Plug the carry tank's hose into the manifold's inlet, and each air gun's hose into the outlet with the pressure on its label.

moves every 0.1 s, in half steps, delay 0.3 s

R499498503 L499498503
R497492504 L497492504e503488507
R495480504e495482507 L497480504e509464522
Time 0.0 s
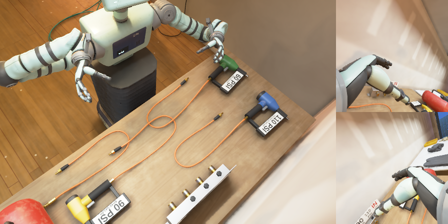C560 R451679373582527449448497415081t513490603i518589604m503590605e361693396 L550705436428513432440536571081t513510603i518411604m503411605e565765530

R494468505499500498500e491466513 L495468504499500498500e509442531
R495458507e489450519 L496458506e505428533
R496450506e489438523 L496448506e506422530
R497448504e488436526 L499448503e506424522
R498456501e489442523 L500456500e501438515
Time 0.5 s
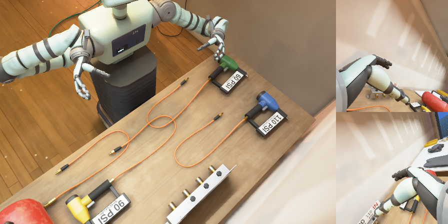C560 R450674374582527449448497415081t513490603i518589604m503590605e360689397 L550700437428513432440537571081t513510603i518411604m503411605e566757535

R499460498e491444522 L500460500e497444512
R497460499e489442523 L500460500e497446512
R498460501e490438525 L498458501e496446511
R499458503e491436527 L498458501e495448509
R497458504e493436528 L499460503e495448509
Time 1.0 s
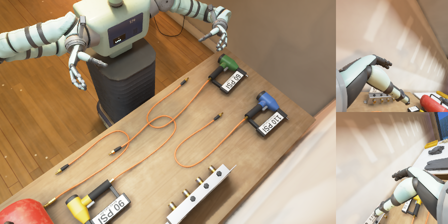C560 R450661374582527449448497415081t513490603i518589604m503590605e357672404 L550687437428513432440537571081t513510603i518411604m503411605e567738541

R498458501e493436528 L499458503e497448508
R500458500e495436527 L500458500e496450506
R500460500e495436527 L500462500e496450506
R498462501e497436526 L500460500e497450508
R498460501e498434528 L500460500e499448507
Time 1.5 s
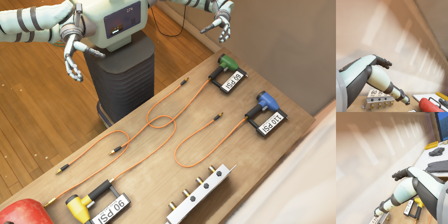C560 R450650374582527449448497415081t513490603i518589604m503590605e355654412 L550676437428513432440537571081t513510603i518411604m503411605e567723543

R500464500e501436524 L500464500e497452508
R500474500e501444520 L498474501e495462507
R498486501501500502500e501462515 L500486500e496476506
R498496501e502486508 L500498500501500502500
hold
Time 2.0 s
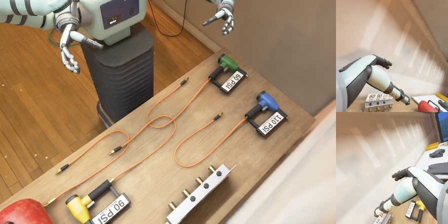C560 R451640374582527449448497415081t513490603i518589604m503590605e354636419 L550666437428513432440537571081t513510603i518411604m503411605e566709545

hold
hold
hold
B502497500
B507489501
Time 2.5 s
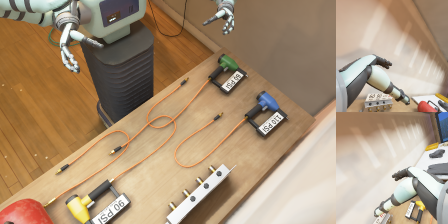C560 R451640373582528449448497415081t513490603i518589604m503590605e355631421 L551666436428513432440536571081t513510603i518411604m503411605e565706546

B515479503
B522469504
B527461505
B531454505
B534451506
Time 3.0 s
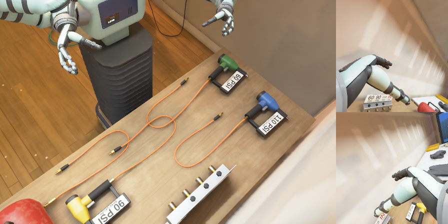C560 R450638369582527449448496415081t513490603i518589604m503590605e353631415 L549665432428512432439537570081t513510603i518411604m503411605e564705541

B535450506
B534451506
B531455506
B527461505
B522468504
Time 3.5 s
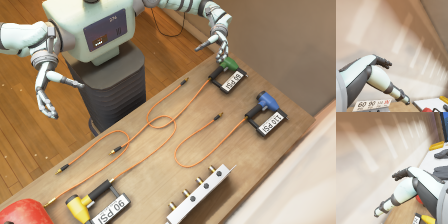C560 R443640335583528451450497413081t513490603i518589604m503590605e347631384 L541666400430513430438536570081t513510603i518411604m503411605e554706514

B515477502
B508488501
hold
hold
hold
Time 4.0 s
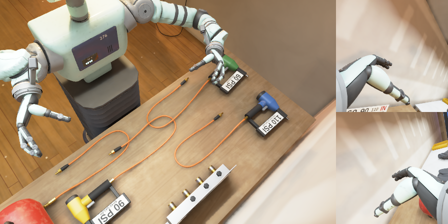C560 R438640313584528453451498413081t513490603i518589604m503590605e341631359 L536666380431513429437536569081t513510603i518411604m503411605e547706493

hold
hold
hold
hold
hold
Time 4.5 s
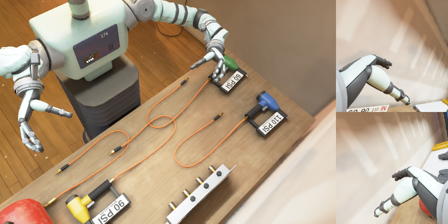C560 R440639316584528453452497413081t513490603i518589604m503590605e341631358 L537665383431512429437536568081t513510603i518411604m503411605e546706492

hold
hold
Lm500501500
Li498500500m500513500
Li497500500m500539488
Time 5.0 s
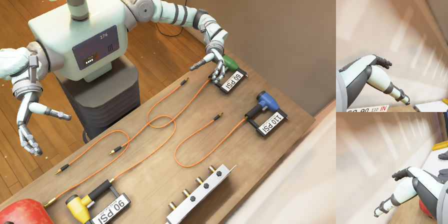C560 R439639315584528453452497413081t513490603i518589604m503590605e341631358 L536665382431513429437536568081t513510603i518411604m503411605e546706492

Li496500500m501546471
Li497500500m502534461
Lm502515470
hold
hold
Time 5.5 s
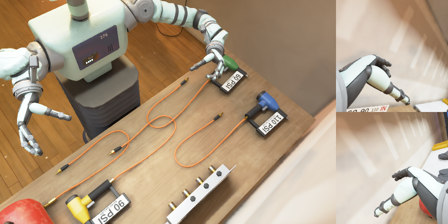C560 R439640314584528453452497413081t513490603i518589604m503590605e341631358 L536665381431513429437536568065t513510603i514411604m504455585e546706492

hold
Rm500499500
Ri498500500m500487500
Ri497500500m500460488
Ri496500500m501454471
Ri497500500m502466461
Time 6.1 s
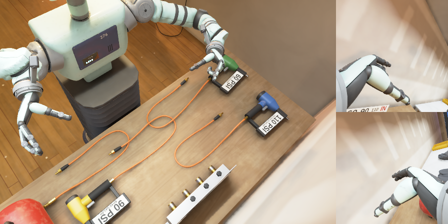C560 R439640314584528453452497413081t513490603i518589604m503589605e341631358 L536665382431513429437536568060t513510603i513411604m506464563e546706492

Rm502485470
Rm501496485
hold
hold
R498498501
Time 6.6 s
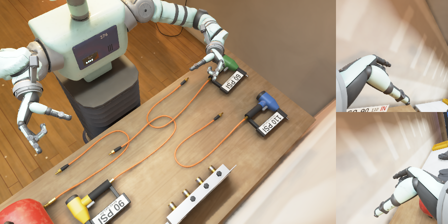C560 R439640315584528453452497413061t513490603i513589604m505537565e341631358 L536665382431513429437536568060t513510603i513411604m506464563e546706492

R499506498506498499500
R502520495516494497500e497514488
R507536492527490491500e496522482
R514550491537488489500e493530472
R518566491549484485500e494542465
R526574499560480478500e492554460
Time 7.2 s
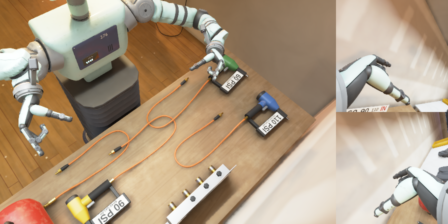C560 R440642314585529456453503412061t513490603i513589604m505537563e341632356 L536665382431513429437536568060t513510603i513411604m506464563e546706492

R535580508570476471500e494564456
R541580516578476464500e495574453
R547576524586478458500e503582452
R552568530596480449500e509594454
R556558529605486442500e517602456
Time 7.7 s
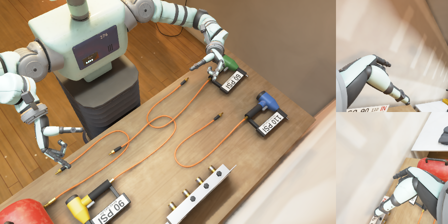C560 R447661314596526487474554420061t513490603i513589604m505537563e339645347 L536665382431513429437536568060t513510603i513411604m506464563e546706492

R557550517613496439500e526610461
R558548501617506439500e533614466
R556560482622518444500e543620475
R556588469626530453500e552622484
R555626467630540466500
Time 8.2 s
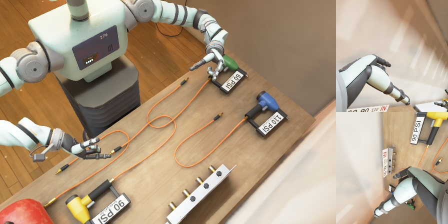C560 R462678320597475503525597499061t513490603i513589604m505537563e343672334 L536665382431513429437536568060t513510603i513411604m506464563e546705492

R555666480630546484500e565618506
R552682502623550496500e573608514
R543650515603554501500e574586515
R531610523582556500500e572568516
R522586532567556501500e573556518
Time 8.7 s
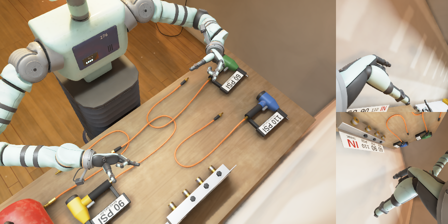C560 R478708310572476434570528566061t513489603i513589604m505537563e358706331 L536665381431513429437536568060t513510603i513411604m506464563e546705492

R515578544560552504500e573550522
R510570557552548506500e570546526
R505562566544544508500e569540529
R500548569536538509500e565534529
R496536571529534510500e561530530
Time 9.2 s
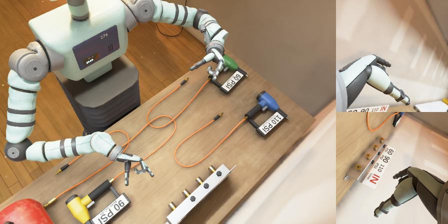C560 R485743316530539413595486526061t513489603i513589604m505537563e377725337 L536665382431513429437536568060t513510603i513411604m506464563e546705492

R495526569521528512500e557526530
R495516563514524511500e550518529
R496508555511520508500e544514527
R497502548505516506500e538512524
R495498540503512505500e530510521
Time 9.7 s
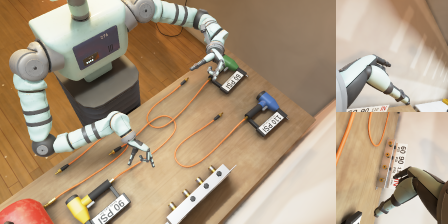C560 R485757336496567426599492488061t513489603i513589604m505537563e394735345 L536665382431513429437536568060t513510603i513411604m506464563e546705492

R494496529503508505500e523506516
R496496520502504504500e516502510
R497496512501502502500e510502506
R497496504500502500500
hold
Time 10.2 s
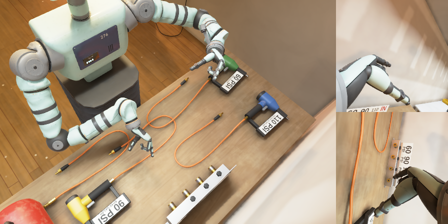C560 R484759348482571432597499474061t513489603i513589604m505537563e404738351 L537665382431513429437536568060t513510603i513411604m506464563e546705492

hold
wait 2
R496496502
R494494501
hold
hold
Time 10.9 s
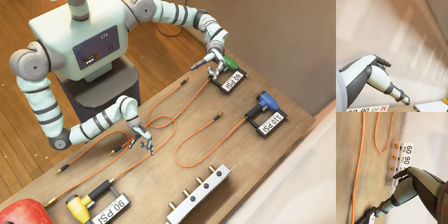C560 R484759350481571432596500473061t513489603i513589604m505537563e405738352 L536665382431513429437536568060t513510603i513411604m506464563e546705492

hold
Rt500505501i500496501 L497512504505500491500t500496501i500504501
Rt500510501i500490501 L500528509511500481500t500490501i500510501
Rt500513501i500488501 L504538513514500473500t500488501i500512501
Rt500513500i500487500 L506544517517500470500t500487500i500513500
Rt500512500i500487500 L506550517518500469500t500489500i500513500
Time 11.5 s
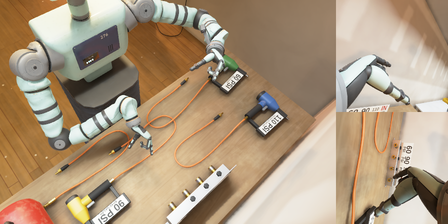C560 R483758350481571432596500473059t513491604i513588604m505537563e405738352 L537667382431515429438537569059t513510604i513412604m506464563e546706492

Rt500502500i500498500 L504550518519500466500i500502500
Rt500513499i500487499m500500498 L506550517519498466500t500487499i500512499m500500498
Rt500502500i500498500m500500499 L506550517519498466500t500499500i500502500m500500499
Rt500503500i500498500 L504550518519500466500t500498500i500503500
Rm500500501 L504550518520500468500
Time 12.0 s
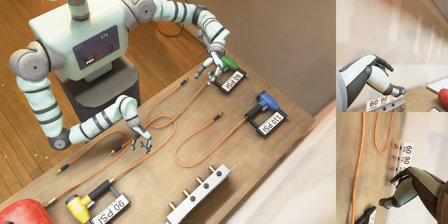C560 R483758350481571432596500473033t513508605i513569605m505537563e405738352 L539681387440545434449542575032t513492605i513431605m506464563e545704498

Rt500501500 L503550516518500469500
L503552516517500467500
L503552516519500466500
L506550517519500466500
L506552517519500466500e495500509
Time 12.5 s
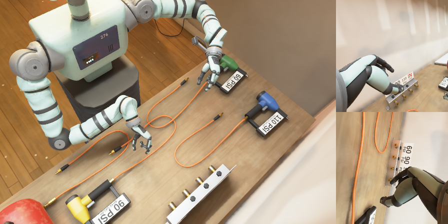C560 R483758350481571432596500473026t513512605i513566605m505537562e405738352 L542697392459572444461542582026t513487604i513435605m506464562e544700504

L503552516520498468500
L503552516518498469500
L503552516517500467500
L503552516519500466500
L503552516519500466500
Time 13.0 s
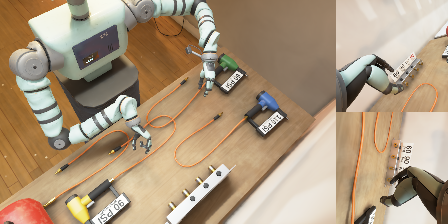C560 R483758350481571432596500473026t513513605i513566605m505537562e405738352 L545714397485590458474537589025t513487604i513435605m506464562e543699507

L503554516518498469500
L502554517518498469500
L503554516519500466500
L503556516519500466500
L503556516519500466500
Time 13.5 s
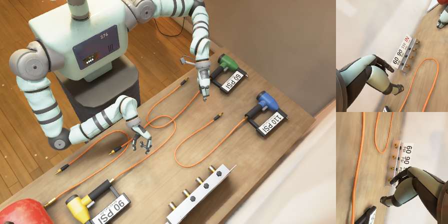C560 R483758350481571432596500473026t513513605i513566605m505537562e405738352 L548730402515595474484528595025t513487604i513435605m506464562e541703508

L504554518519498466500
L504554518518498469500
L503556516518500469500
L505554515518500469500
L504550513517498470500
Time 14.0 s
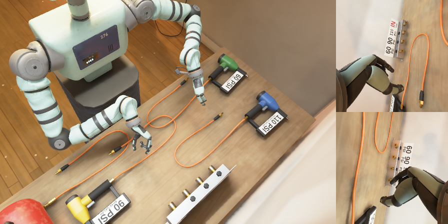C560 R483758350481571432596500473026t513513605i513566605m505537562e405738352 L551746407545589491490515598025t513487604i513435605m506464562e537713507

L501540511513500476500
L500528509510500484500
L498514505505500491500
hold
L498496501
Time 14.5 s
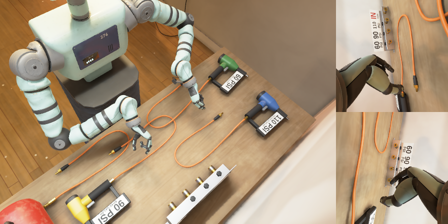C560 R483758350481571432596500473026t513513605i513566605m505537562e405738352 L554760411568574504492502600025t513487604i513435605m506464562e530722506

hold
hold
hold
L496494500
hold
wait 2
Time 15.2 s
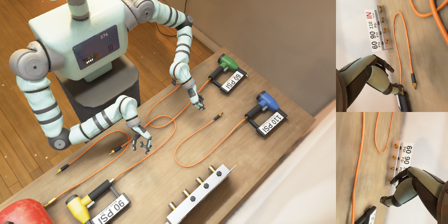C560 R483758350481571432596500473026t513513605i513566605m505537562e405738352 L554762412570571505492500600025t513487604i513435605m506464562e529724506

R483508510500512500500t500505500i500495500 L509504491502488499500
R467518523500526500500t500511500i500490500 L523514482502474499500
R455526531498534501500t500512500i500488500 L530522474499468498500
R448532534498536501500t500502500i500498500 L534526470499466498500
R445538538498536501500t500507498i500493498m500500499 L539530470500466500500
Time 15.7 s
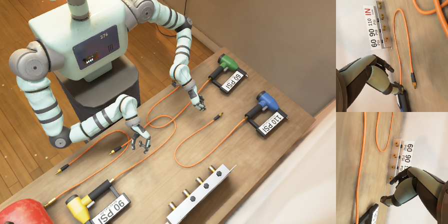C560 R481760352476571434594500467022t513515605i513563605m505537562e404740355 L556763411570571510486500599025t513487604i513435605m506464562e529726504

R443540539498538501500t500503500i500496500m500499500e478528579 L539532470501466497500
R449540533498538501500t500503499i500496499 L532532474501464497500
R459538526498536501500t500508498i501491498m500500498 L523530478500466500500
R473534518500534500500t500499500i500501500m500501500 L515524484500468500500
R483526510500530500500t500503499i500497499m500501500 L511518490499472498500
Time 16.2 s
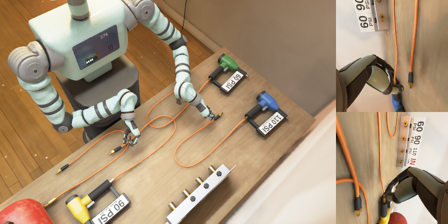C560 R466770362454570445577500436006t513526604i513552605m505536562e399750377 L566772404564570533455500589025t513487604i513435605m506464562e523738486

R491514504500516500500t499497502i499504502m500500501 L505508496499484498500
R496502502500504500500t500501500i500499500
Rt501508498i501492498m500500498
Rt500499500i500502500m500500501
R497500499m500500501 L498500501t500498500i500502500
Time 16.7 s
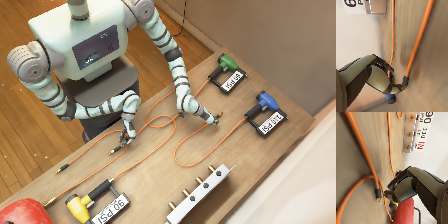C560 R461778366442570458559500419003t513528604i513550605m505537562e399752391 L570778401554570547435500576025t513487604i513435605m506464562e517742471

R496508495 L501510502t500496500i500505500
R493518495500502500500 L503520505t500496500
R493526495 L503526507t500496500i500505500
R493526495499500498500 L505528506t500496500i500504500
R494520496 L503522505t500496500i500504500
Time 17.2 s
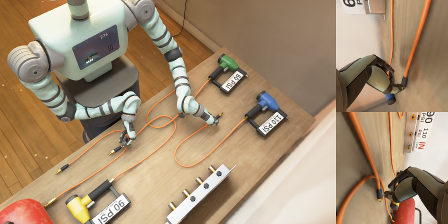C560 R460779365442570458559500419004t513527604i513552605m506537563e399752391 L570780401555570546435500576021t513485604i513438605m506464562e517742471

R496514500 L499516503502502499500t500496500i500504500
R498508501 Lt500496500i500504500
R498502501500502500500 L498500501t500495500i500505500
Lt500495500i500505500e507496501
Re500500491 Lt500495500i500505500
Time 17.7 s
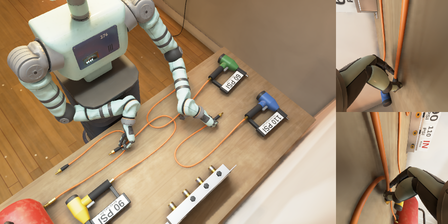C560 R459786364442570458558500419005t513527604i513552605m506537563e398752389 L571787403555569547436500577013t513479605i513444605m506464562e517742471

Lt500495500i500506500
Lt500495500i501506500
Lt500495500i501507500
Lt500495500i501508499
Lt500495500i501509498
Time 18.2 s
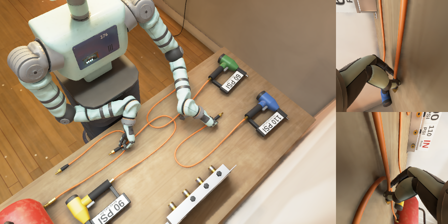C560 R459786364442570458558500418005t513527604i513552605m506537563e398752388 L571787402555569547436500577004t513473605i513449606m506464562e518742471

Lt500493499i502510497
Lt501492498i502511497
Lt501486495i503518494m500500498
Lt502480492i504524490m500500497
Lt502479492i504524490
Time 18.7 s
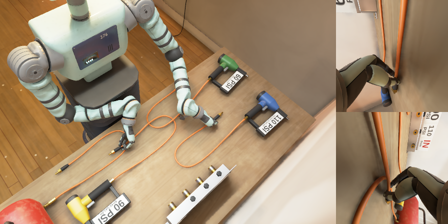C560 R459786364441570458558500418005t513527604i513552605m506537563e398752388 L571787403555569547436500577000t513470606i513452607m506464562e518742472

R498496501t500501500i500499500 L497496499t501483493i503520492m500500497
Rt500504500i500497500 L493482495498504501500t500488496i502514495
L488466488498510501500t500489497i501513496m500500498
Ri500497500 L480450481500522500500t500489497i501512496
Rt500503500i500497500 L471440472499532498500
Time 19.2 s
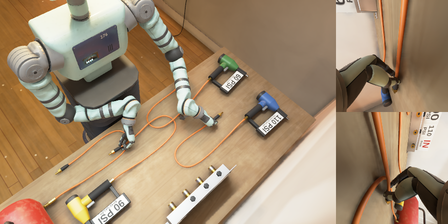C560 R459786364441570458558500418004t513527604i513552605m506537563e398752388 L571786402555569546436500577000t514470605i515454606m506463558e518742471

Rt500504500i500496500 L459448457499534498500i502513496m500500499
Ri501495500 L449460445500534500500t500488496i501514495e518488491
Rt500506500i501494500 L443476437500536500500t500487496i502515495m500499499
Rt500507499i501493499 L440488431500536500500t500489497i502512496
Rt500506499i500496499 L438492432500536500500
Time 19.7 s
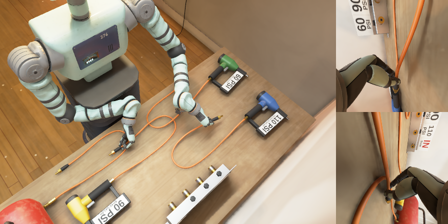C560 R459786364441570458558500418001t513530605i513549606m506537563e398752389 L563774393565569530458500591000t513470605i514454606m506463556e521740475

Rt501514496i502488496m500500499 L437494435500536500500t500488496i501513495m500500501
Rt501520493i503482493m500500497 L439494434500536500500t500487496i502514495
Rt502524491i504478491 L441494433499536503500t501486496i503515495e516482464
Rm500500497 L439494434499536503500t501485495i503516494e517480461
Ri502479490m500500497 L440494436500536500500t500484494i502517493m500500499
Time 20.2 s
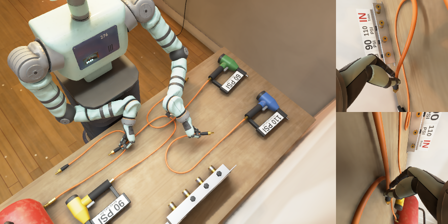C560 R459786364441570458558500418000t513529606i514547606m506537562e398752389 L547772374572569507491500600000t513471605i514454606m506463556e524738468

Rt501525490i503478490 L442496435500538500500t499483494i500518493
Rm500500497 L441494433498538501500t500482494i501520492
L441492433499536503500t499486496i500516494
Rm500500498 L442494435499536503500t500485495i501516494
Rm500500498 L444496434500536500500t501484494i503517493
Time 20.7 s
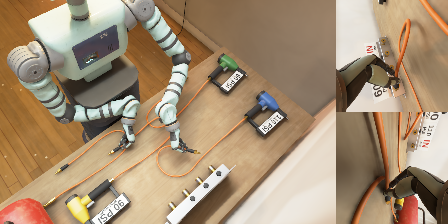C560 R459786364441570458558500418000t513530606i514546606m506537557e398752389 L531771354570569482526500597000t514470605i516454606m506463556e527734456

Rm500500498 L448500434500536500500t501483494i503519493
L465516441499536503500t501481493i503519492m500500499
Rm500501498 L486530453499536503500t500480493i501520492
Rm500501499 L500530469500534500500t501479492i503521491m500500499
L510522484500528500500t501485495i503516494
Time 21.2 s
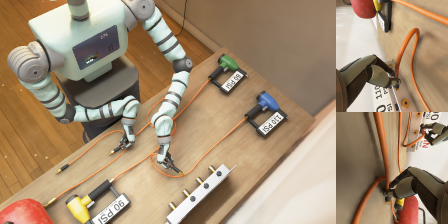C560 R459786364441570458558500418000t514530606i514546606m506537554e398752389 L516772335559570459557500582000t514471605i516455606m506463555e527727441

L509510496500516500500t500489497i501512496m500500501
Li502512496m500500502
L499498503
Lm500500502
hold
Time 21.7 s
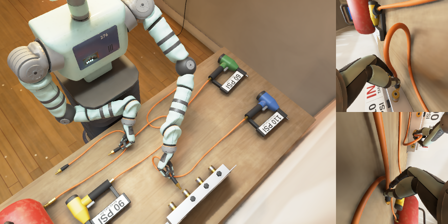C560 R459786364441570458558500418000t514530606i514546606m506538553e398752389 L516778328548570446575500567000t513471605i513454606m506463555e529717431

hold
L503490496
L506482495
L506480495
L505482497
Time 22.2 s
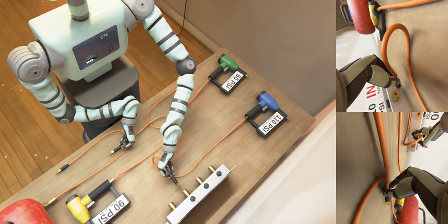C560 R459786364441570458558500418000t514530606i514546606m506538553e398752389 L516778328548570446575500567000t513470605i513453606m506463557e529717431

L504488498
hold
hold
hold
hold
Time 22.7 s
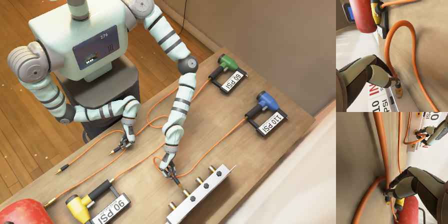C560 R459786364441570458558500418000t514530606i514546606m506538553e398752389 L518775327548570446575500567000t513470605i513453606m506463557e531713430

hold
L499498503
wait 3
L499496498
L500498496
L502498495
L504498494
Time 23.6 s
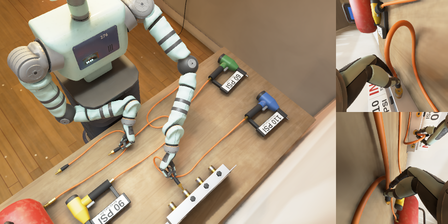C560 R459786364441570458558500418000t514530606i514546606m506538553e398752389 L518775327548570447575500567000t513470605i513453606m506463557e531714430

L502502495497500499500
L499506498496500497500
L496508500496500495500
L497508499496498495500
L499508498496498495500
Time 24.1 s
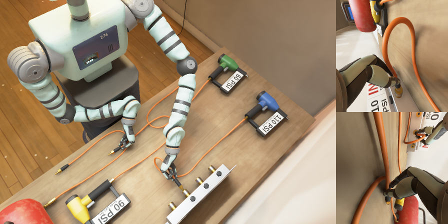C560 R459786364441570458558500418000t514530606i514546606m506538553e398752389 L519776325548569446575500567000t513470605i513453606m506463557e530713428

L499508498496500497500
L501504497497500499500
hold
hold
hold
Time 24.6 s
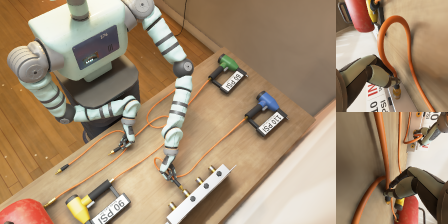C560 R459786364441570458558500418000t514530606i514546606m506538553e398752389 L519778325550565444574500567000t513470605i513453606m506463557e526718429

L505498493
L513498485
L516498483
L516496483
L520496481
L524498480
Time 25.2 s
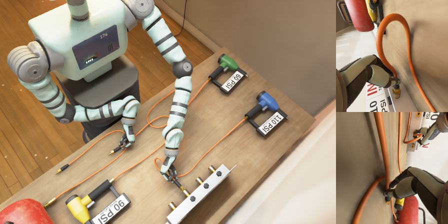C560 R459786364441570458558500418000t514530606i514546606m506538553e398752389 L520779323551565443574501567000t513470605i513453606m506463557e525718428

L518498482
Li502513496
Lt500487496i502514495
Lt500486496i502514495
Lt499486496i501512496m500500499
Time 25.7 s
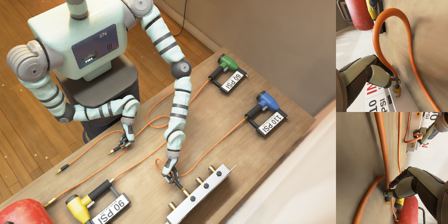C560 R459785365442570458558499418000t514530606i514546606m506538553e398752389 L521778322550565443574501567000t514471605i514454606m506463557e524715424

Lt499488496i500510496
hold
L516500488t499488497m500500501
L509500496
L502500504
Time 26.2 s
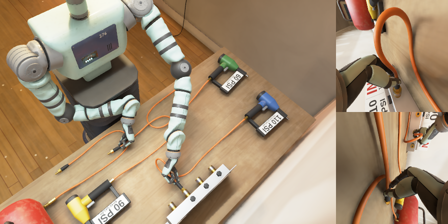C560 R459785365442570458558499418000t514530606i514546606m506538553e398752388 L521778321550566444574501567001t514473605i515456606m506463557e524715424

L498500505
L496498506
L496496506
hold
Lt500487496i502511496
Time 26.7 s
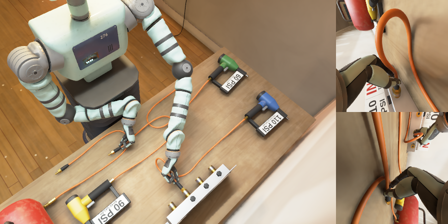C560 R459786364441570459558500418000t514530606i514546606m506538553e398752388 L521779322551565444574500567000t513472605i514456606m506463558e525717426

Lt500486496i502512496
hold
L498496501t500494498i501504499m500501501
Lt500507499i500489500m500501503
L498496501t499515499i499481499m500500504
L497492504t500515499i499480498m500500504
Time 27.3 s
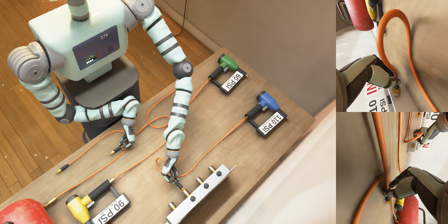C560 R459786364441570458558500418000t514530606i514546606m506538553e398752389 L521779323551565444574500567000t513471605i514455606m506463558e525717427

L493476512500498500500i499487499m500500502
L487460528500494500500t500504500i500495500
L487452551501482502500
R500496500500498500500 L490452571499472503500e516542574
R504486500500494500500 L496468589498466501500
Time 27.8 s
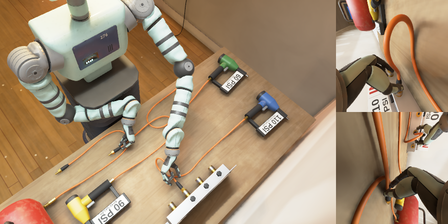C560 R459786364441570458558500418000t514530606i514546606m506538553e398752389 L520775324551565444573500568025t513487604i513434605m506464562e527717429

R511474499500488500500 L503490598499462503500
R518462496500478500500 L508498603499462503500
R523452493500470500500 L506502604501462502500
R531448491499466498500 L506502604501460502500
R540448490499464498500 L506502604501460502500
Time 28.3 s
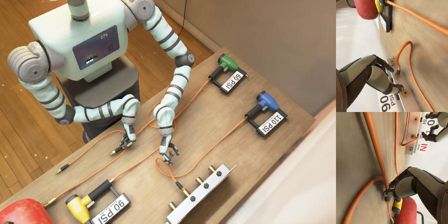C560 R461782364445570454564500423000t514530606i514546606m506538553e398752387 L519768347563567461551502586026t513487605i513434605m506464562e529729450

R549454487500466500500 L506504604501462502500e458534578
R560464487500466500500e539472433 L506504604500462500500e455528577
R566478486500464500500 L508504603500462500500
R567486483500464500500 L508504603501460502500
R566490481500466500500 L506502604501460502500
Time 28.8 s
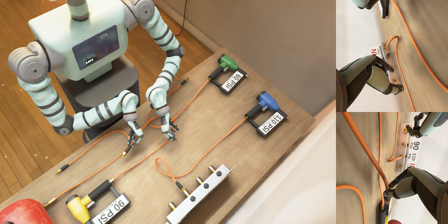C560 R474770360463570439585500448000t514530606i514546606m506538553e401749373 L522769377571569485518503598026t513487605i513434605m506464562e520741473

R565492482502466499500 L504502605501462502500
R566492484502464499500e538442437 L506504604501462502500e446500568
R567490483501464497500e540438441 L506504604501462502500e447494565
R568492480502464499500 L506504604501462502500e445492565
R568492480502464499500 L508504603501460502500e443488561
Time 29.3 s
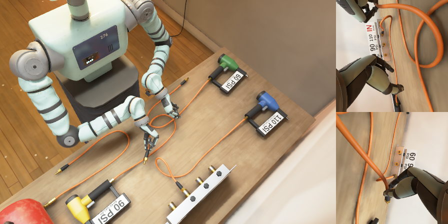C560 R493767355485569429598500479000t514530606i514546606m506538553e412738355 L525770406570571511482503598026t513487605i513434605m506464562e505746494

R566490481502464499500 L508506605502460504500e444482558
R566492481502464499500 L508512603502462504500e446480555
R566498481502464499500 L506520595501462502500e448482545
R564504480502464499500 L504526582501462502500e450488529
R554520478502464499500 L503526561501466502500
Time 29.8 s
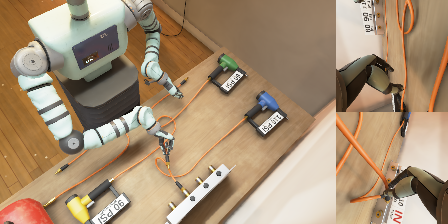C560 R514765350509569428599500513000t514530606i514546606m506538553e423721342 L527772436559573534448502585026t513487605i513434605m506464562e491742513

R541536478502464499500 L502522541503472501500
R524540480502464499500 L501512520503484501500
R510540484502464499500
R503532488502468499500
R500520491502474499500
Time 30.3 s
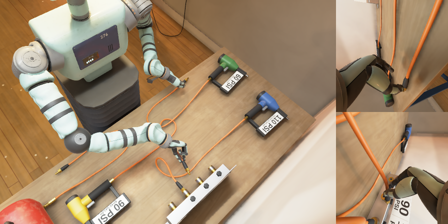C560 R530771344533569436589500546000t514530606i514546606m506538553e431710340 L529778454544574551425500566026t513487605i513434605m506464562e479739520

R500508496500486500500
R498500501500496500500
hold
hold
hold
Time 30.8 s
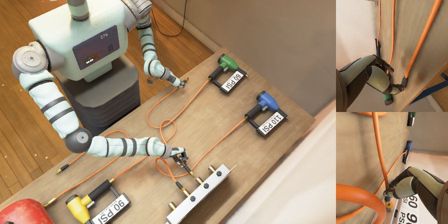C560 R531778342546570445577500564000t514530606i514546606m506538553e432709339 L529778454544574551424500565026t513487605i513434605m506464562e478740519

hold
hold
L497496499
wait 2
R500496500 L498500501t500498500
R505496497499498498500 L501508506t500493500i500505500
R508496494498496496500 L503518510
R508496494 L503524510t500495500i500505500
R507496492 L502526508t500495500i500505500
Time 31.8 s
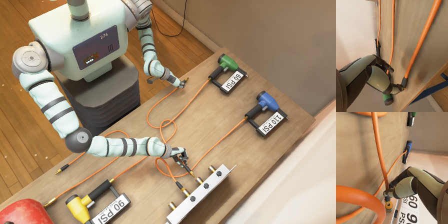C560 R532778342546570445576500564000t514530606i514546606m506538553e432709340 L529779454544574551424500565024t513486605i513434605m506464562e478740519

R506496490497498499500 L500522504500502500500t500496500i500505500
R504498489497496499500 L498516501t500495500i500505500
R501498493 L498506501t500495500i500505500
Lt500495500i500505500
Lt500495500i500505500
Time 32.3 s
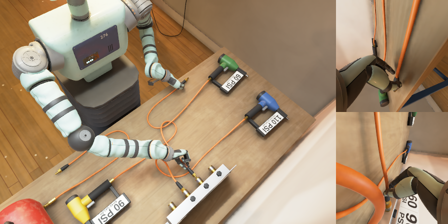C560 R534778340549568446575500566000t514530606i515546606m506538553e434709341 L530786456544574551425500566012t513478605i513443605m506464562e479739520

Lt500495500i500505500
Lt500495500i501506500
Lt500494500i501506500
Lt500494500i501506500
R500498496 Lt500492499i501508499
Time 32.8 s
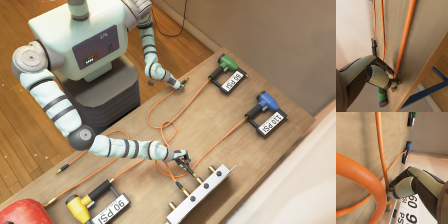C560 R534778339549568446574500567000t514530606i515546606m506538553e434709341 L530787456544574551425500566001t513471605i513450606m506464562e479739520

R506498490 Lt500493498i501506498
R513498485 Lt501485496i502513496m500500499
R515496481t501522492i503480492 Lt501478492i503519492m500500497
R515498480 Lt501477492i503521492
R516498474t500517495i502486495m500500501 Lt501476491i503522491m500500497
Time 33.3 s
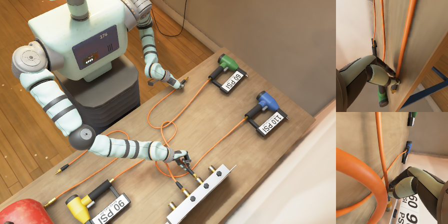C560 R535778338549568446574500567000t514530606i515546606m506538553e435708342 L530786456544574551425500566000t513470606i514452607m506464562e479739520

R518498469t500515496i502490497m500499502 L501500497t501475490i503523490m500500497
R517498470m500499503 Lt501474490
Rm500499503 Lt501476492i503520492m500500497
R514500478m500500503 Lt500482495i502514495
Lt500484495i502513496m500500497
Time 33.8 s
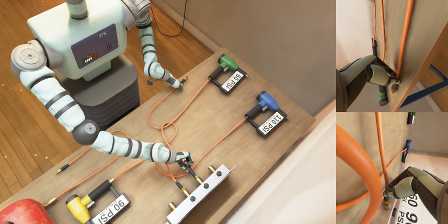C560 R537777337549568446574499567000t514528606i515545606m506537554e439707345 L529786456545574550425500566000t513470606i514454606m506463558e479739520

hold
Lm500499498
Lt501483495
R512500479 Li503514495
R505500487
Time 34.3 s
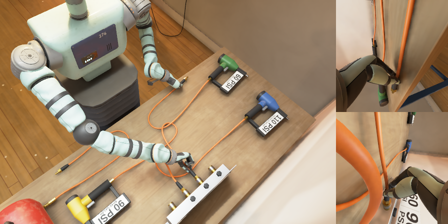C560 R537778337549569447574499567000t514528606i515545606m506537558e439707345 L529786456545574551425500566000t513470606i513453606m506463554e480739520

R497500495 Lt500483495i502515495
R496500500 Lt500482494i501516494
R494500501499500498500 Lt500480493i501518493
R495498503t500516495i501488496 Lt500478492i502520492
Rt500517494i501487495 Lt500476491i501521491
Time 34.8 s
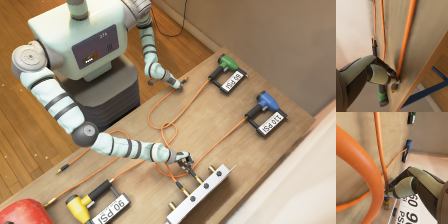C560 R537778337549568446574500567000t514529606i515545606m506537558e438708344 L530786456545574551425500566000t514469606i515453607m506462553e479739520

Rt501518494i502485495m500500498 Lt500475490i502523490
Rt500516495i502488496
Rm500500497
Rt500516495
Rm500500498
R497496504m500501498
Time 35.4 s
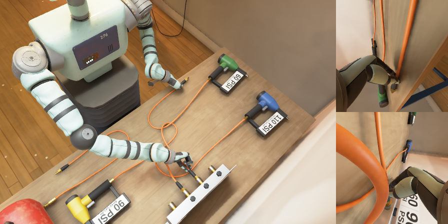C560 R536778337550568446574499567000t513529606i514546606m506537556e436709342 L530786455544574551425500566000t513469606i513453606m506462553e479739520

hold
Rt501517495i503487496
Rt501519494i503485494
Rt501521493i502483493
Rt499518494i499486495m500500501 L499490498499504498500
R497498504t498504497i497498498m500499504 L499476489499508498500e517496503
R498496501t498489499i497515500m500500505 L501458479500516500500t502477492i504521492e527494505
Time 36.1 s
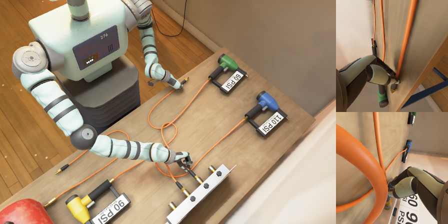C560 R536778337550568446574499567000t516529606i518545606m506538553e436709342 L530786455544574551425500566000t513469606i513453606m506462553e479739520

Rt499484498i498520499m500499507 L502442468500526500500t501483495i503515495e537490509
R495484503t499484499i498519499m500499506 L503438456500532500500t500484495i502513495e547492502
R489466505500502500500t500491499i499509499 L506442439500534500500t500482494i502515495e554500487
R480446510500508500500t500497500 L508454425500536500500t500481493i501518493e559506470
R469426515500518500500 L508470416500536500500t501479493i503520493e562510459
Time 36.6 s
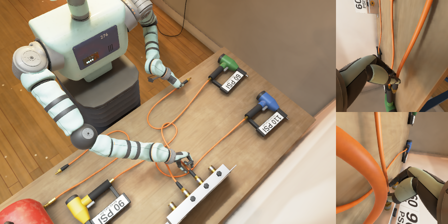C560 R536777337550568446574499567018t513518605i513560606m506537559e436709343 L531777449552574543436500577000t514470607i515453606m506462553e485737522

R451430515502526499500e462470458 L507484412499536498500t500477491i501521491e564508453
R426454513503530501500 L508490412499536498500t498475490i498521490e565504451
R407476509503532501500 L508490412498536501500t500474490i501523490e566500448
R398494505502534499500 L508492412498536501500e568494447
R397506503502534499500 L508492412500536500500
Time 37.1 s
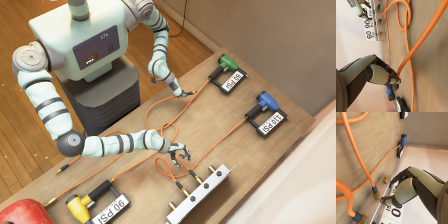C560 R527762340541568439584499555026t512513605i512566605m506536562e429701333 L534768426564573523466500594000t514469606i515453606m506462553e501739513

R397510503500532500500 L509490413500536500500
R397510503500532500500 L511492412498536501500
R398510505503534501500 L511492412499536503500
R398512505503534501500 L511492412499536503500
R397512503500534500500e433538517 L513490412498536501500
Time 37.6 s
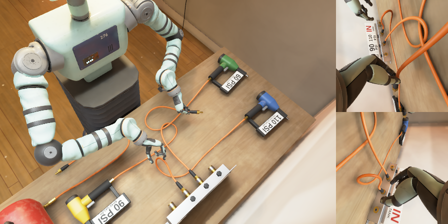C560 R499762342521569431596498527026t512513605i512566605m506536562e409709328 L537767401568573500500500600000t513470606i514454606m506462553e519737497

R397510503500532500500e434534519 L511492412498536501500
R397510503501532502500e430536525 L511492412498536501500
R397512503501534502500e428536530 L514500413501536502500
R397510503500534500500e427530533 L515514417501536502500
R397510503500534500500e426526536 L516530432498536501500
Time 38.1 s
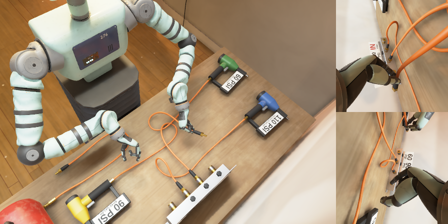C560 R470765342499571430600497496026t512513605i512566605m506536562e390720331 L540765375564573477533500594000t513470606i514454606m506462553e533729480

R397512503501534502500e425520538 L515546457498538501500
R397512503501534502500e424514541 L515550480499536503500
R397510503501534502500e424508541 L512540492499530503500
R397512503501534502500e426500540 L512522497500520500500
R397516503501534502500e428494539 L509506500
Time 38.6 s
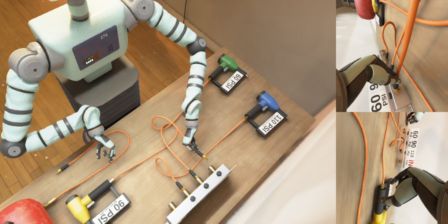C560 R442768343478572435594498466026t512513605i512566605m506536562e369726340 L544774356552574457564500577000t513470606i514454606m506462553e542717462

R403522502501532502500 L501498502500502500500t501477492i503520492
R412528502500532500500 Lt500482495i502515495
R430528503500532500500 Lt500484495i502513495
R450524502501528502500
R470516501501520502500 Li501514495
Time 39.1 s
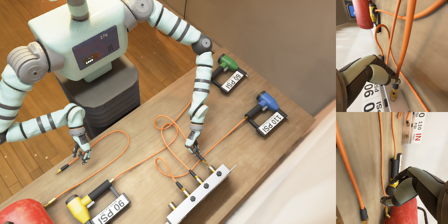C560 R414773344459573446579499439026t512513605i512566605m506536562e349725351 L546778355546573450573500569000t513470606i514454606m506462553e546707454

R487506502
hold
hold
hold
hold
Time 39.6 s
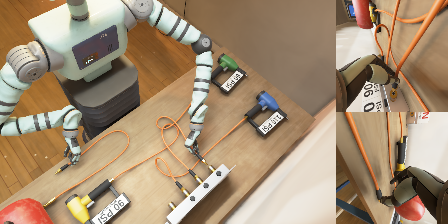C560 R404778344449573455566500425026t512513605i512566605m506536562e342726359 L546778355546574450573500569000t513468606i513452607m506462553e546707454

R503498501 L499496503
L498496505
hold
hold
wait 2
R494508496t500506500i500495500 L505496496
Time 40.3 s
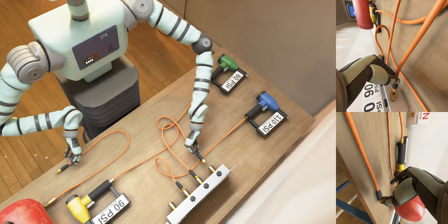C560 R404778344449573455567500425026t512513605i512566605m506536562e342727359 L546778355546574451573500569000t513468606i513452607m506462553e547707454

R489518492 L510496489
R489524492t500506500i500495500e501490484 L510498489
R490526494501500497500t500505500i500495500 L509496491
R492522497t500505500i500495500 L507496492500498500500
R496514500t500505500i500495500 L507496492
R498506501t500505500i500495500 L505496496
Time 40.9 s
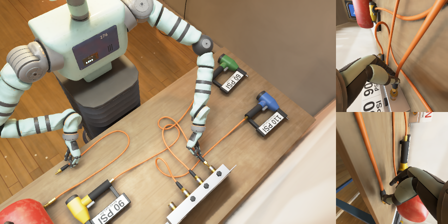C560 R403783342450573455567500425017t512519605i513561605m506536562e342725357 L548778353546574450573500569000t513468606i513452607m506462553e547704451

Rt500505500i500495500 Lt500486496i502514496
R501498502t500505500i500495500 Lm500500502
Rt500505500i501495500
Rt500505500i501495500 Lm500501503
Rt500505500i501495500
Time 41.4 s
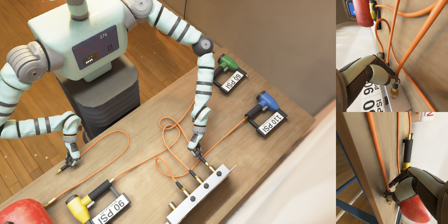C560 R402786342450574455567499425006t513526605i513553605m506536562e343725356 L549778352546574451572501569000t513469606i513452607m506462553e546702448

R498498501t500506500i500494500 Lm500500502
Rt500507499i501493499 L504498498
Rt500510499i501492498 L507498492m500500501
Rt501511497i502492498 L513496485
Rt502517494i503484494m500500498 L518496482500500500500
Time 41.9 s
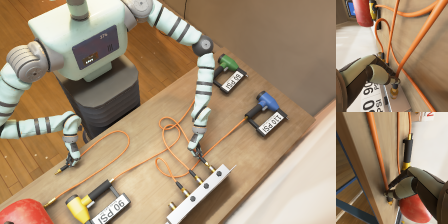C560 R402786342450574455567499425000t512529606i513548606m506536562e343725356 L549778352546574451572500569000t513469606i513453606m506463557e546702448

Rt502523490i504476490m500500497 L515496481
Rt502525490i503477490 L521496479
Rt501523492i502480492m500500497 L524496477
Rt501517495i502485495 L520498481
Rt500515495i501487495m500500497
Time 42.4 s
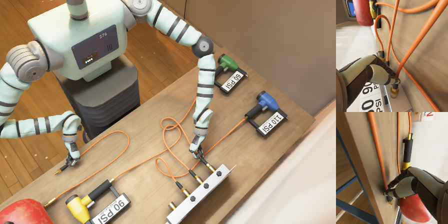C560 R401786342450574455567499425000t513530606i514547606m506536560e343725356 L551778349546574451572501569000t513469606i513453606m506463557e545698441

Rt500516495 Lt496485496m500500501
R505500496t501519494i502486495m500500497
hold
Rt501520494i502485495m500500498
Rm500501498
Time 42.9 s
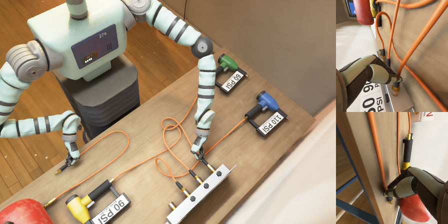C560 R401786343450574455567499425000t513529606i514545606m506536556e343725356 L552777348546574451572501569000t520469607i513453606m506463558e544695437

Rt501521493i503484494
Rm500501499 L506506495
L500506500
Rt501521493i503482493 L497506504
L495502507t493486496i502513496
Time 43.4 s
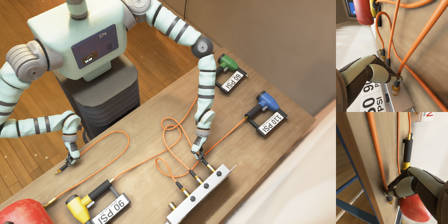C560 R401786343450574455567499425000t513530606i513546606m506537553e343725356 L552777348546574451573500569000t521468606i513453606m506463558e545695437

Rt501523492i503480492 L495502507
Rt501525491i502478491
Rt501526490i503477490
Ri503478490
R500496500 Lt495487496
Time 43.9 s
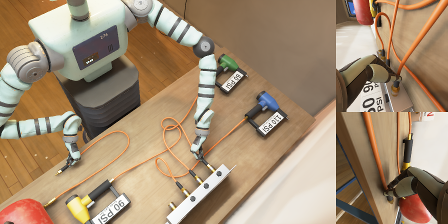C560 R402786342450574455567499425000t513530606i515546606m506538553e343725356 L552777349546574451572501569000t520467606i513453606m506463558e546698442

R508482498500496500500 L496502502t494495498i501506498m500500501
R519462498500490500500 L498502501t493509500i500492500m500500503
R530444494500478500500 Lt493518498i499480500m500500504
R545432492500470500500e513466454 L498498505t493518497i499477499
R565438487500466500500e530472448 L493482512500498500500t498513498i500486497
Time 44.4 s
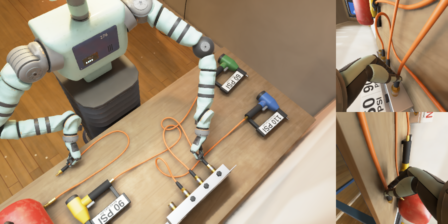C560 R403783341451574454568500427000t513530606i514547606m506538553e343725356 L552777348547574451572501569000t520469606i513454606m506463559e546698442

R579452484500466500500e543482451 L485466525500496500500t499506499i500496498
R588468484498466501500e554488452 L481452544500490500500
R594482483500464500500 L482446564499482498500
R596488483500464500500 L491456582498476496500
R595490481499464498500 L494470594496472497500
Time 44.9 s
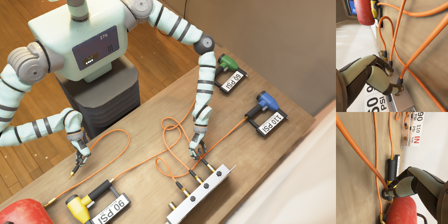C560 R421769337466574442587500450000t513530606i514547606m506538553e348718344 L549773352547574453571500571026t513487604i513434605m506463562e547701449

R595492481501464497500e562478459 L494480598496472497500
R597492480502466499500e565474460 L494484598498472496500
R596492478502466499500e563472465 L493486592499472498500
R594492479502464499500e559470471 L493488583499474498500
R594492479500464500500e561470475 L494490565499476498500
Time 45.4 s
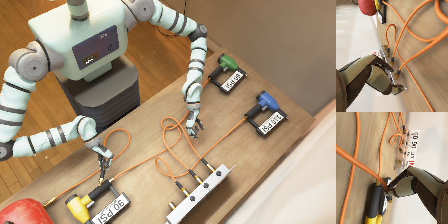C560 R449767331488574433598500482000t513530606i514547606m506538553e365714332 L548764377559572464552500586026t513488604i513434605m506463562e544715479

R594490479499464498500e562468477 L495492545499480498500
R594492479502464499500 L495496522499488498500
R595494476502464499500 L497500508
R594500474502464499500 L498498501
R586512476502466499500
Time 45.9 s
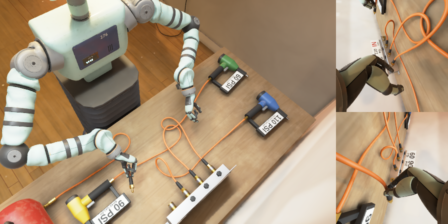C560 R476765325510573433599500516000t513530606i514547606m506538553e383706324 L547761395567571478532500595026t513488604i513434605m506463562e537719497

R564534476502466499500
R540554476502464499500
R517550481502468499500
R505536487500474500500
R502518495499484498500
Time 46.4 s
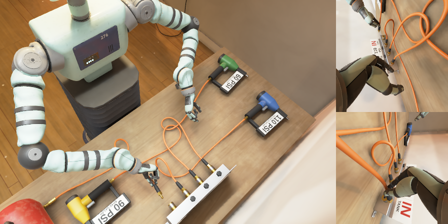C560 R500771318532574441588501548000t513530606i514547606m506538553e401701322 L547761395567571478531500595026t513488604i513434605m506463562e536720498

R497504499
hold
hold
hold
hold
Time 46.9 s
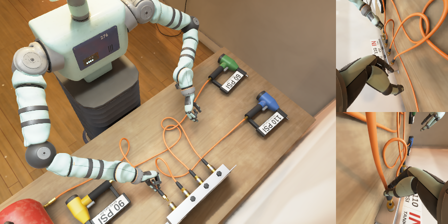C560 R502778315542574447579500561000t513530606i514547606m506538553e406702324 L547761395567571478531500595026t513488604i513434605m506463562e536720498

L498498501
L497498499
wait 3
R502498495504500503500
R506498490504502505500
R507496492
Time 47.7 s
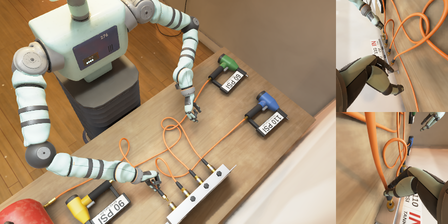C560 R502778315541574447579500561000t513530606i514547606m506538553e406703324 L547762395567571478531500595026t513488604i513434605m506463562e536720498

R507494492
R509494491503502501500
R509494491504504503500
R505494496
L498498501
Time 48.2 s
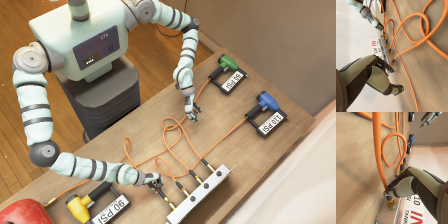C560 R504778313539576448580500560000t513530606i514547606m506538553e410700324 L547762395567571478531500595026t513488604i513434605m506463562e536720498

R499496498500500500500t501521492i503481492
Rt501522492i503480492m500500501
R501498497i503480492
R505498493t500516495i501486495
R511496486t500514496i501488496m500499502
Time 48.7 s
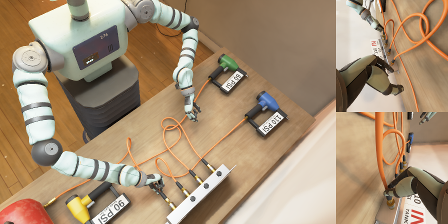C560 R505777312538577449581500559000t513531606i514547607m506538553e413698324 L547762395567571478531500595026t513488604i513434605m506463562e536720498

R513496480m500499503
R515498481m500499503
R516498479
R518498473m500500502
R514498478
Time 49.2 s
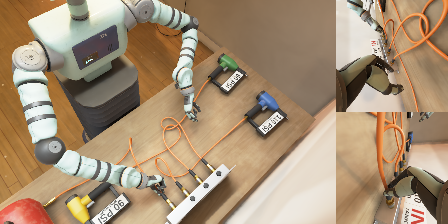C560 R506777311538578449580500560000t513530606i514547606m506537556e415697325 L547762395567571478531500595026t513488604i513434605m506463562e536720498

R511498481
hold
hold
R503504492
R497504499
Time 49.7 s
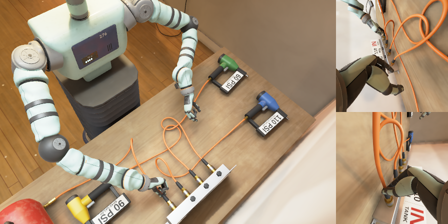C560 R508777309537578449580500560000t520530606i514546606m506537558e419696326 L547761395567571478531500595026t513488604i513434605m506463562e536720498

R495502503
R494502505
R494500505
R494500505
hold
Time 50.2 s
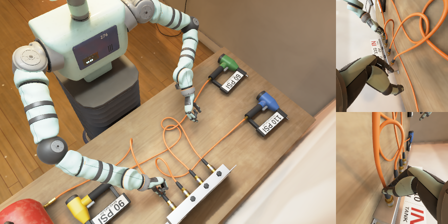C560 R508777309537577449580500559000t520531606i513546606m506537558e417697325 L547762395567571478531500595026t513488604i513434605m506463562e536720498

hold
R497500504
R498500501t494505498i501495499m500500501
Rt494492499i500509500m500500503
R496498502t493483498i499518499m500500504
R490486507t496481498i499519498
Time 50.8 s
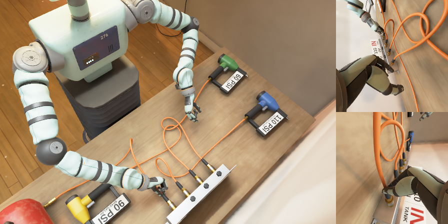C560 R507777309538577448581500559000t519532606i513546606m506537558e416697325 L547762395567571478531500595026t513488604i513434605m506463562e536720498

R480470514t498487499
R468454522i500505500
R458446527t500499500
R445446529
R434452529
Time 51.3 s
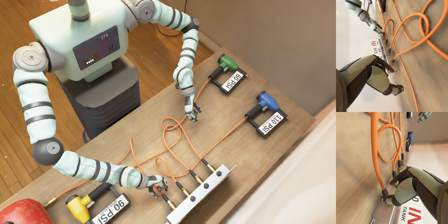C560 R505774310537577448581500559024t513514604i512565605m506537562e413695323 L547762395567571478531500595026t513488604i513434605m506463562e536720498

R433460528
R441468524
R453476518
R468482511
R484488508
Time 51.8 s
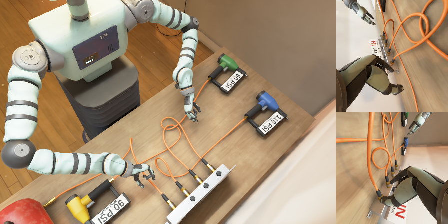C560 R491761318538577448581500559025t512513604i513566606m506537562e396685318 L547762395567571478531500595026t513488604i513434605m506463562e536720498

hold
R498498501
hold
hold
hold
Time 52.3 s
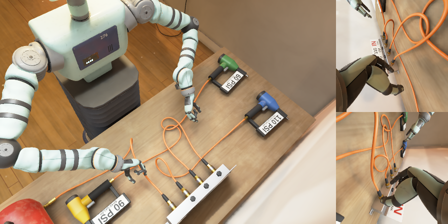C560 R483757321538577449581500559025t512513604i513566606m506537562e388683318 L547762395567571478531500595026t513488604i513434605m506463562e536720498

hold
hold
hold
hold
hold
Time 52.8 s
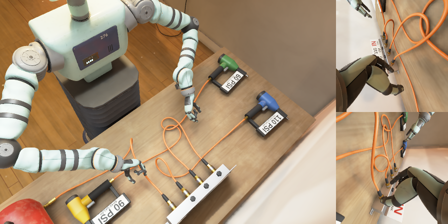C560 R483758321538577449581500559025t512513604i513566606m506537562e388683318 L547762395567571478531500595026t513488604i513434605m506463562e536720498

hold
hold
hold
hold
hold
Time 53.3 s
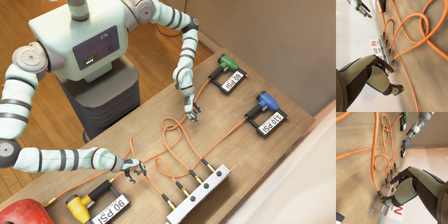C560 R483758321538577449581500559025t512513604i513566606m506537562e388683318 L547762395567571478531500595026t513488604i513434605m506463562e536720498

done
